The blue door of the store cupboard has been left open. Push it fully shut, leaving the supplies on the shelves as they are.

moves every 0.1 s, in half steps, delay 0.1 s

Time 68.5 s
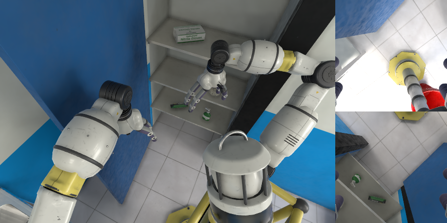C553 R566713435500600500409500458202t529383735i529616735m471616735r471384735e681638410 L462703356500600500591500542201t529617735i529383735m471383735r471617735e429640245

hold
Lt500488505i500506503m500506503r500493503
Lt500441516i500530511m500530511r500478509
Lt500391511i500565516m500565516r500428516
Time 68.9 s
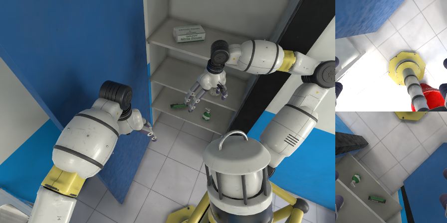C553 R566713435500600500409500458202t529383735i529616735m471616735r471384735e681638410 L462703356500600500591500542201t529615736i529384735m471384735r471616735e429640245

Lt500357484i500580513m500580513r500413512
Lt500379463i500573504m500573504r500417503
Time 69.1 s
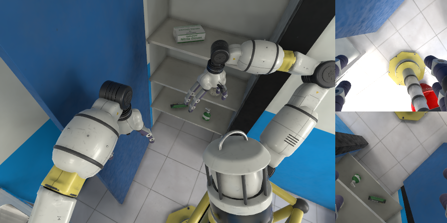C553 R566713435500600500409500458202t529383735i529616735m471616735r471384735e681638410 L462703356500600500591500542124t529560750i529410745m471410745r471593744e429640245

Lt500430467i500544499m500544499r500455498
Lt500469480r500482498
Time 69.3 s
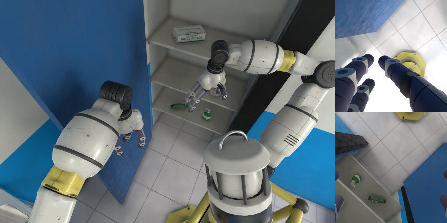C553 R566713435500600500409500458202t529383735i529616735m471616735r471384735e681638410 L461703356500600500591500542000t529472735i529455752m471461752r471533751e429640245

Lt500478484i500528498m500510499
Lt500478484i500527498
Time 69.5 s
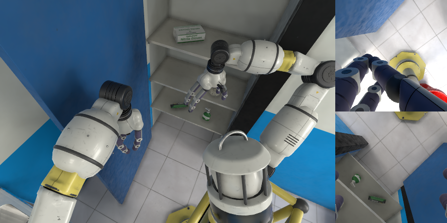C553 R566713435500600500409500458202t529383735i529616735m471616735r471384735e681638410 L462703356500600500591500542000t529467732i529449752m471480750r471516749e429640245

R501498498 L498498493t500478483i500526498m500504499
R502498494 L497496484504500500500t500476481i500524499
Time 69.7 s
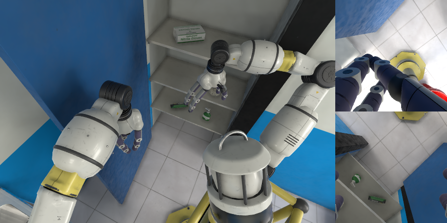C553 R566713435500600500409500458202t529383735i529616735m471616735r471384735e681638410 L462703356500600500591500542000t529469733i529451753m471484750r471515749e429640245

R504494489 L491490471507502498500t500475479i500523498
R507490481 L486486457510502497500i500522499
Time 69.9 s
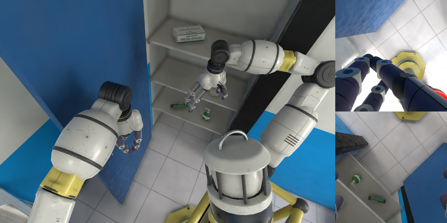C553 R566713434500600500409500458202t529383735i529616735m471616735r471384735e681638410 L461702355500600501591500542000t529468732i529450753m471486749r471515749e428640242

R511484476 L476482444515502495500t500476479i500526498
R514480469501498503500 L465478432519504494500t500469472e450514386
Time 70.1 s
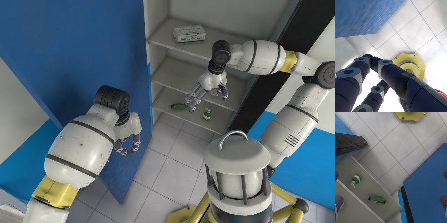C553 R567712432500600500409500458202t529383735i529616735m471616735r471384735e682637409 L460701351500600504591498541000t529468731i529449753m471486749r471515749e425640236

R514476462 L454474423522506491500t500471473i500520499e454516364
R517476459 L444472422526506488500t500477478e451532354
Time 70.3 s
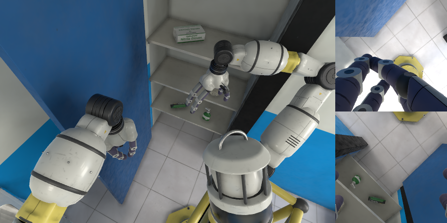C553 R568710429499600500409499458202t529383735i529616735m471616735r471384735e685638407 L456699344502599512592494539000t529467730i529449753m471486749r471515749e420642225

R518474458500500500500 L431476428526508486500t500476476e447554361
R517472455500498500500 L416480437527508484500t500481481e446574376
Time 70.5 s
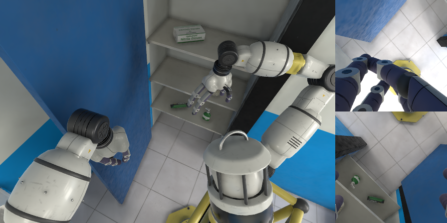C553 R570707425498600501409498458202t529383735i529616735m471616735r471384735e687638405 L451696336506597522592487536000t529464727i529445753m471486749r471515749e415644208

R522470451500498500500 L409480445528510482500t500478479e448586385
R526464441497498501500 L395480455531510479500t500477479e451596397
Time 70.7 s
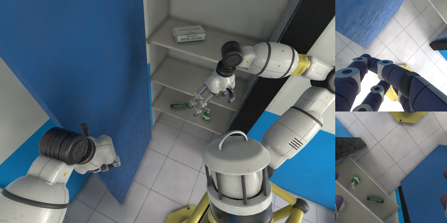C553 R572704420497600502410498457202t529383735i529616735m471616735r471384735e690638403 L443693330511594532593478531000t529464726i529446753m471486749r471515749e409652194

R527458431497498501500 L378482466532512478500t500473475e457602409
R529456426499498502500 L371486480534512476500t500479481e462600435
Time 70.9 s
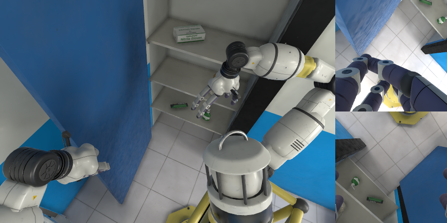C553 R575700414495600502410496457202t529383735i529616735m471616735r471384735e694639400 L432691325519589542592469524000t529465726i529446753m471486749r471515749e404662182

R531456426 L369490497534514476500i500520500e465594462
R533454427497498501500 L369490514533514474500t500480482i500522499e467582492
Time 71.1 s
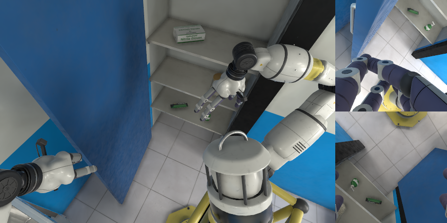C553 R578696406494600502410495456202t529383735i529616735m471616735r471384735e698639396 L419689323529581552590458515000t529464726i529446753m471486749r471515749e400673174

R531458428497498501500 L374494530532512476500t500479480e469568521
R533458429497496501500 L376498548532512476500t500480481e468566548
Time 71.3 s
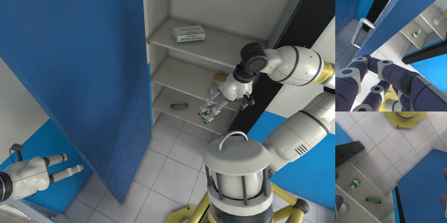C553 R581691398492600503411495456202t529383735i529616735m471616735r471384735e701639391 L406687324540570559586448504000t529464726i529446753m471486749r471515749e396682173

R531456426 L384498560532512476500t500479480i500520500e465562577
R531456428496498500500 L399498578530512475500t500480482i500521499e469554602
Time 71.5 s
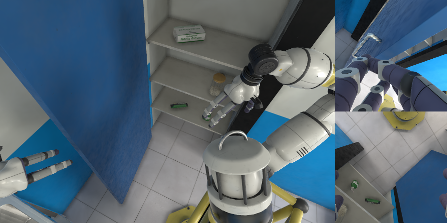C553 R585686390491600504411494455202t529383735i529616735m471616735r471384735e704639386 L393685329549558564580441492000t529465726i529447753m471485749r471515749e392689178

R531458428497498503500 L414498596530512475500t500479481i500520500e475548625
R532458431 L443496613528512476500t500480482i500521499e486540644
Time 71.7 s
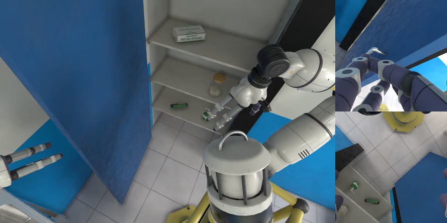C553 R587681382490599504411493454202t529383735i529616735m471616735r471384735e706639382 L381684336558546567573435481000t529465725i529446753m471485749r471515749e389695188

R529460434496498500500 L477494626525510479500t500479481i500521499e497532648
R525464439496496500500 L516490630520508482500t500480482e506526628
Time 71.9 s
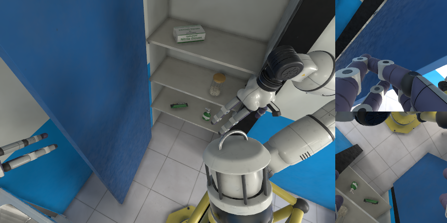C553 R591677375489599505412492454202t529383735i529616735m471616735r471384735e709639377 L375683347566533568566431470000t529465725i529446753m471485749r471515749e388700204

R522470451495496502500 L550486620514506486500t500479481i500522499e511518591
R520474456 L570482600509502493500t500480482i500520500
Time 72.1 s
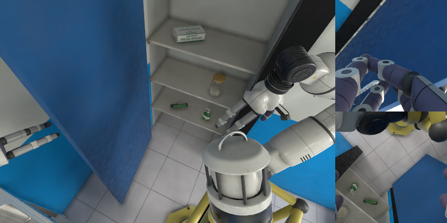C553 R593673368488599505412492453202t529383735i529616735m471616735r471384735e710639373 L375682360571523567559429462000t529465725i529447753m471485749r471515749e389702220

R516476461 L577482580506498496500t500479481i500522499
R512482468497500501500 L577488558503498499500t500480482i500520500
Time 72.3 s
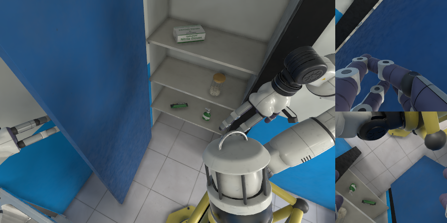C553 R596670364487599504413491452202t529383735i529616735m471616735r471384735e712639371 L382680371573518566556428458000t529465725i529446753m471485749r471515749e390703228

R507484475 L573492540t500479481i500521499
R508490484498498499500 L576496519500500500500t500480482i500521499
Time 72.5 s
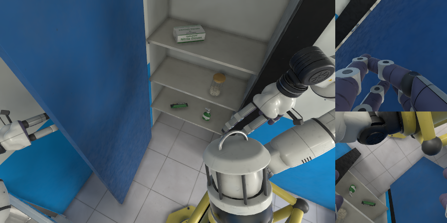C553 R597668360486599504413490452202t529383735i529616735m471616735r471384735e712639368 L390679377573517566555428458000t529465725i529446753m471485749r471515749e390704229

R504494489 L582504502500502500500t500479481e491502460
R500496494 L596512495499506502500t500480482i500522499
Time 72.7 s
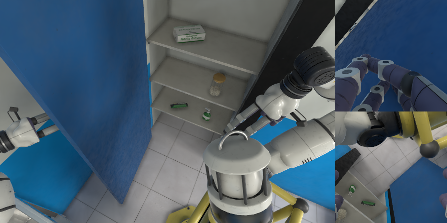C553 R598667358486599504413490452202t529383735i529616735m471616735r471384735e713639367 L397678379573518566556428458000t529464725i529446753m471485749r471510747e389705227

L614512497497508503500t500473475i500521500r500507502
L626514504497508503500t500476478i500522499r500508502
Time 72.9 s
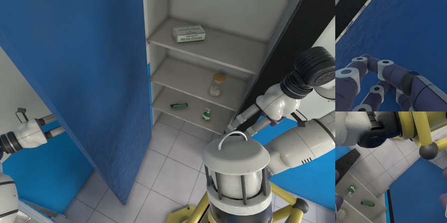C553 R598666357487599503413490451202t529383735i529616735m471616735r471384735e713639367 L406679378573518566556429457000t529464725i529447752m471485749r471509747e388705222

L632516506497508501500t500480482i500521500r500508502e497500484
L633516508497508501500t500479481i500523499r500508502e500498489
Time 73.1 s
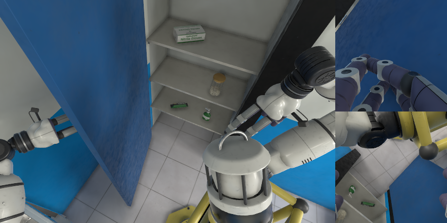C553 R598666357487599503413490452202t529383735i529616735m471616735r471384735e712639367 L418681378575520564556429457000t529463724i529445753m471485749r471511748e388705219

R500500500 L634516513i500521500e500492504
L631516520499506502500t500478480i500522500r500505501
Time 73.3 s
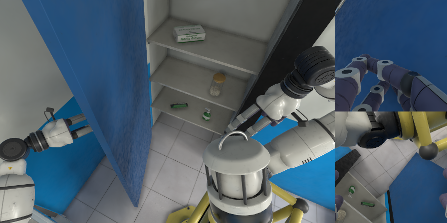C553 R598666357487599503413490452202t529383735i529616735m471616735r471384735e712639367 L432682379576521562555429456000t529464725i529445753m471485749r471515749e388705217

L630516524499506502500t500479482i500528498
L628518530t500478481i500522499
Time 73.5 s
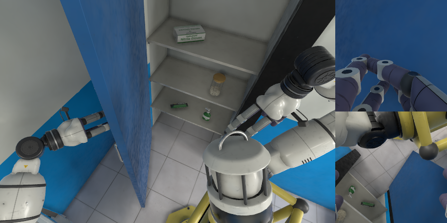C553 R598666357487599503413490451202t529383735i529616735m471616735r471384735e712639367 L446684380577522561555430455000t529464725i529443753m471485749r471517749e388704218

L625518535500504500500t500478482i500521500r500501500e509486539
L625518542t500476480i500522500
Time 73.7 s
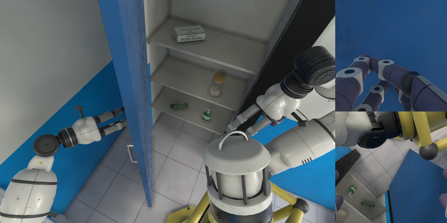C553 R598666357487599503413490451202t529383735i529616735m471616735r471384735e712639367 L459686383577522560555430455000t529466727i529443752m471485749r471518749e388704221

L625518548500502500500t500477482i500521499r500500501
L619520552t500477482
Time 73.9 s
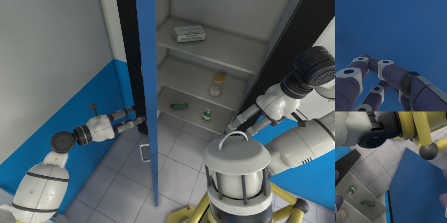C553 R598666357487599503413490451202t529383735i529616735m471616735r471384735e712638367 L472688387578522559555430454000t529464726i529444753m471485749r471517749e390702226

L618518556502500501500t500481486i500521498r500500501e522482568
L616518562t500478483i500523498r500499500e527478572
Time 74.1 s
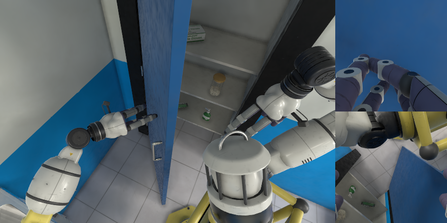C553 R598666357487599503413490451202t529383735i529616735m471616735r471384735e712638367 L485690393578523558554430454000t529465727i529442752m471485749r471519750e392701233

L614520567503498499500t500480484r500503500e531480578
L609522574503496497500t500482485i500526497r500501500
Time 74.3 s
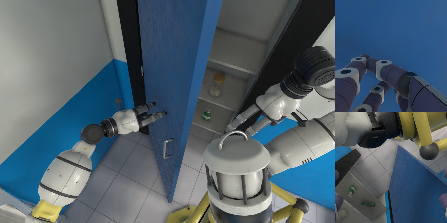C553 R598666357487599503413490451202t529383735i529616735m471616735r471384735e712638367 L497691399578522558554430453000t529461725i529443752m471485749r471515750e395698241

L607524580505494498500t500486488i500526498r500501500
L601522584505492498500t500484486i500527499
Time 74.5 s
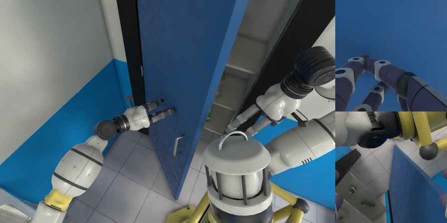C553 R598666357487599503413490451202t529383735i529616735m471616735r471384735e712638367 L508694406578521558554430453000t529459723i529444751m471485749r471517750e398697250

L596522586505492498500i500528499e549490586
L587522587505492498500t500484486e553490583
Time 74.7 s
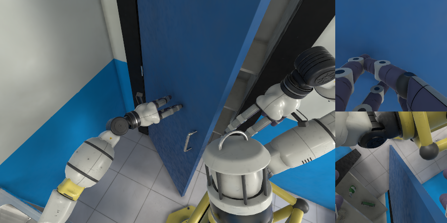C553 R598666357487599503413490451202t529383735i529616735m471616735r471384735e712638367 L519696415578520560554431452000t529459723i529444751m471485749r471516750e403698260

L580522589505490498500t500484485i500526500r500501500e555496582
L572522588506490496500e555502578
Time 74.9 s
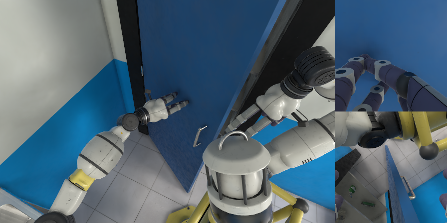C553 R598666357487599503413490451202t529383735i529616735m471616735r471384735e712638367 L528698424577518561554431452000t529459723i529443752m471485749r471516750e409697269

L564522585508488496500e554508573
L555522582508488496500t500482483i500526499r500499499e552510566
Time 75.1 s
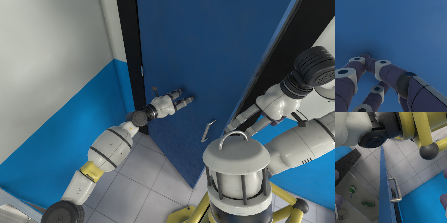C553 R598666357487599503413490451202t529383735i529616735m471616735r471384735e712638367 L535700433576516563555431452000t529461724i529442752m471485749r471517750e415698277

L549522580508488496500t500485487i500523499r500498499
L543520575508488496500t500482485i500525498r500498499
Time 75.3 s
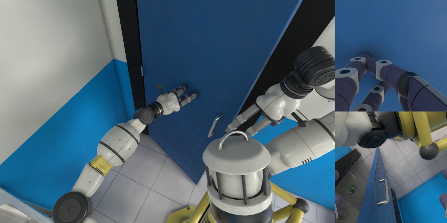C553 R598666357487599503413490451202t529383735i529616735m471616735r471384735e712638367 L541702442574514566555432452000t529461724i529443752m471485749r471517749e420701285

L538520571506488496500t500484487i500524499r500499500
L533518567506488496500t500482484i500525499
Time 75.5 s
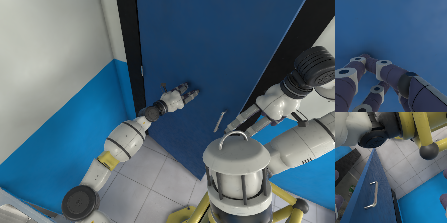C553 R598666357487599503413490451202t529383735i529616735m471616735r471384735e712638367 L545704450572511569556432452000t529461724i529444752m471485749r471515748e425703291

L528516563508488496500t500485486i500526499
L524516556507490498500t500482483i500526500
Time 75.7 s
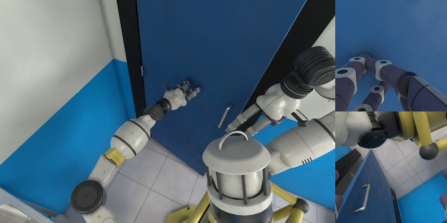C553 R598666357487599503413490452202t529383735i529616735m471616735r471384735e712638367 L549705457569508571557432453000t529460724i529443752m471485749r471515749e430706296

L521516553505490498500t500483484
L517512547505490498500t500481483i500524500
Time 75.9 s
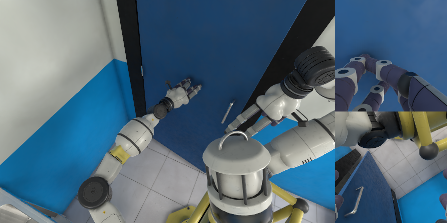C553 R598666357487599503413490451202t529383735i529616735m471616735r471384735e712638367 L551707463567506574558433453000t529461724i529443752m471485749r471515749e435709300

L515512540505492498500t500481484i500524499
L512510536505492498500t500479483i500523499
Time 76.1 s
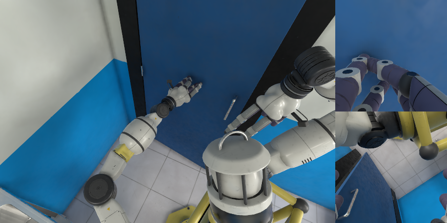C553 R598666357487599503413490451202t529383735i529616735m471616735r471384735e712638367 L553708469565504576558434453000t529463725i529442752m471485749r471515749e438711303

L510510531t500479483i500523499
L510506525503494499500t500478483i500524498
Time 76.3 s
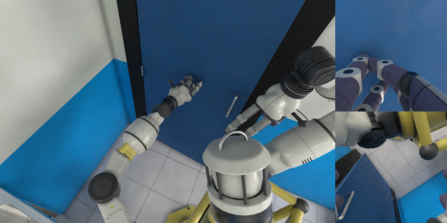C553 R598666357487599503413490452202t529383735i529616735m471616735r471384735e712638367 L554709473564502577559434453000t529464726i529440752m471485749r471515749e441714306

L507506522503494499500t500481486
L506504519503494499500t500481485i500524497
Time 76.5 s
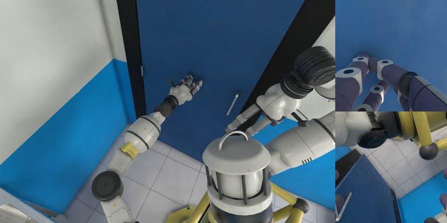C553 R598666357487599503413490451202t529383735i529616735m471616735r471384735e712638367 L555710475562501578559434454000t529463726i529441752m471485749r471515749e444715307

L506506519503496499500t500483486i500527497
Lt500487489i500527498
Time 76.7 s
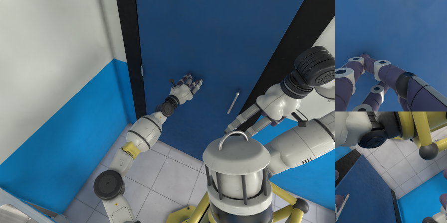C553 R598666357487599503413490451202t529383735i529616735m471616735r471384735e712638367 L555710478561500579560434454000t529458723i529443751m471485749r471515749e445716309

Lt500488489i500527499
L500500500t500488488i500530499
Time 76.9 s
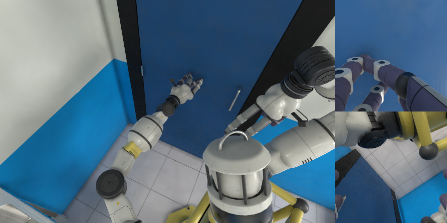C553 R598666357487599503413490452202t529383735i529616735m471616735r471384735e712639367 L556711479560500580560435454000t529458723i529443751m471485749r471515749e447717309

Li500527500
Li500527499
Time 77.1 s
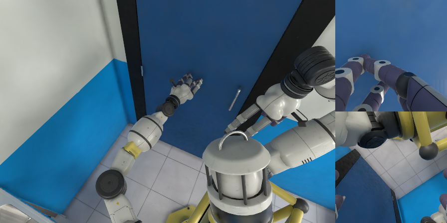C553 R598666357487599503413490451202t529383735i529616735m471616735r471384735e712639367 L555711479560499580560434454000t529459723i529444751m471485749r471515749e447717309

L500500500t500485487i500525500
L496500492t500485486
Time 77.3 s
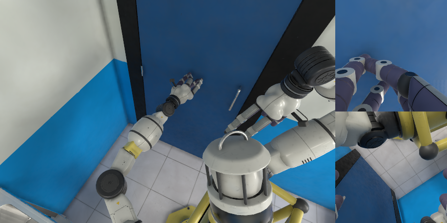C553 R598666357487599503413490451202t529383735i529616735m471616735r471384735e712639367 L555711479560500580560434454000t529461724i529444752m471485749r471515749e447717309

L490500479i500526500
L481500459t500482484i500525499
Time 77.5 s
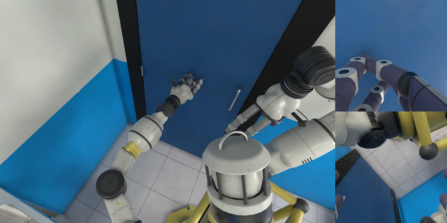C553 R598666357487599503413490451202t529383735i529616735m471616735r471384735e712639367 L555711479560500580560434454000t529461724i529443752m471485749r471515749e446717309

L466498430t500481484i500524499
L455500407i500523499
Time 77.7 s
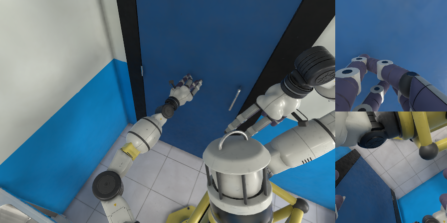C553 R598666357486599503413490452202t529383735i529616735m471616735r471384735e713639367 L553711475560499580560434455000t529463725i529443753m471485749r471515749e442715306

L452500399t500481485i500524498
L460500411i500524498
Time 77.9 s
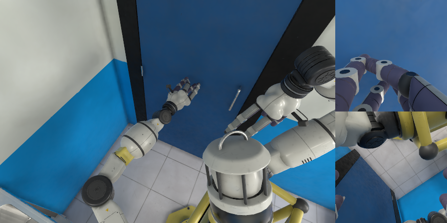C553 R598666357486599503413489451202t529383735i529616735m471616735r471384735e713639367 L548711465559499581561435455000t529461724i529443752m471485749r471515749e433710299

L473500435t500484487
L486500463t500480482i500526498
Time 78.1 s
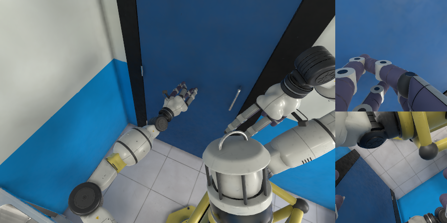C553 R598666357486599503413489451202t529383735i529616735m471616735r471384735e713639367 L543711455558499581561434455000t529459723i529443752m471485749r471515749e425706291

L495500485t500484486
Li500526499
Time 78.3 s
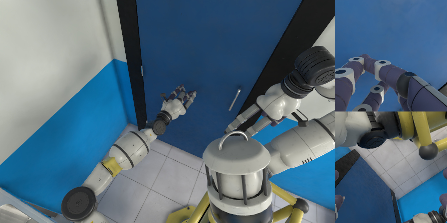C553 R598666357486599503413489452202t529383735i529616735m471616735r471384735e713639367 L542711450559499581561434455000t529459723i529443751m471485749r471515749e422705288

Li500527499
Lt500484486i500527500
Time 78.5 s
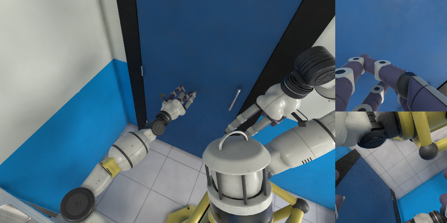C553 R598666357487599503413490452202t529383735i529616735m471616735r471384735e713639367 L541711450560500580560435455000t529459723i529444751m471485749r471515749e421705287

Lt500484485i500527500
hold
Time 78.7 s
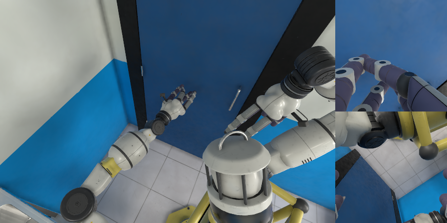C553 R598666357487599503413490451202t529383735i529616735m471616735r471384735e712639367 L541711450560500580560435454000t529459723i529442752m471485749r471515749e421706287

L500500500i500525500
Lt500483485i500526499
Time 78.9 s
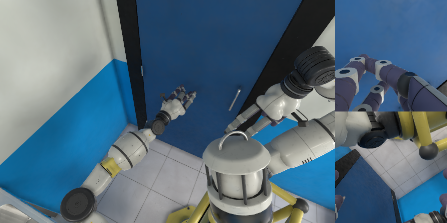C553 R598666357487599503413490451202t529383735i529616735m471616735r471384735e712639367 L541711450560500580560435454000t529460724i529442752m471485749r471515749e421706287

Lt500485487i500526499
Lt500483486i500525498
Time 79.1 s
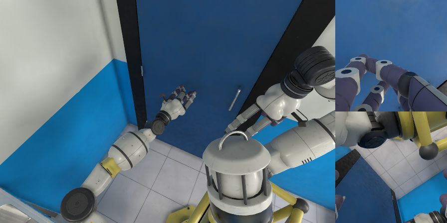C553 R598666357487599503413490451202t529383735i529616735m471616735r471384735e712639367 L541711450560500580560435454000t529461724i529442752m471485749r471515749e421706287

Lt500485488i500525498
Lt500483486
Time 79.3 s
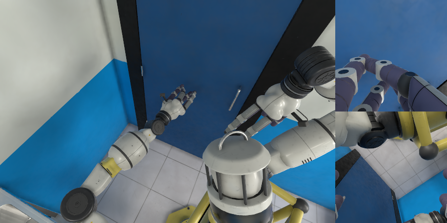C553 R598666357487599503413490452202t529383735i529616735m471616735r471384735e712639367 L541711450560500580560434454000t529460723i529443752m471485749r471515749e421706287

Lt500486488i500526499
hold
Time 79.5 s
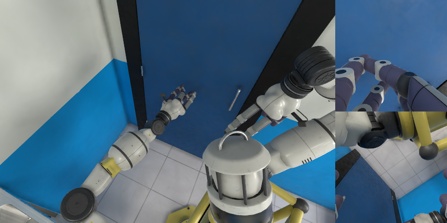C553 R598666357487599503413490451202t529383735i529616735m471616735r471384735e713639367 L541711450560500580560434454000t529459723i529443752m471485749r471515749e421706287

hold
Lt500486487
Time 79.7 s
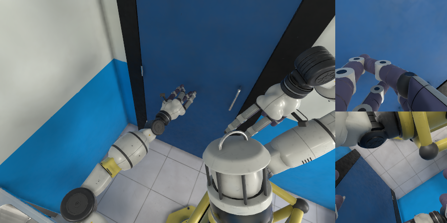C553 R598666357487599503413490451202t529383735i529616735m471616735r471384735e713639367 L541711450560500580560434454000t529459723i529443752m471485749r471515749e421706287

Li500527500
hold
Li500526499
Lt500484487i500524499
Lt500484487i500524499
Li500525498
Lt500485488i500524498
Li500524498
Lt500486488i500525499
Lt500486488
hold
Lt500486487i500526500
hold
Lt500486487i500527499
Lt500485487i500523499
Li500525499
Lt500484488i500525498
Li500524498
done
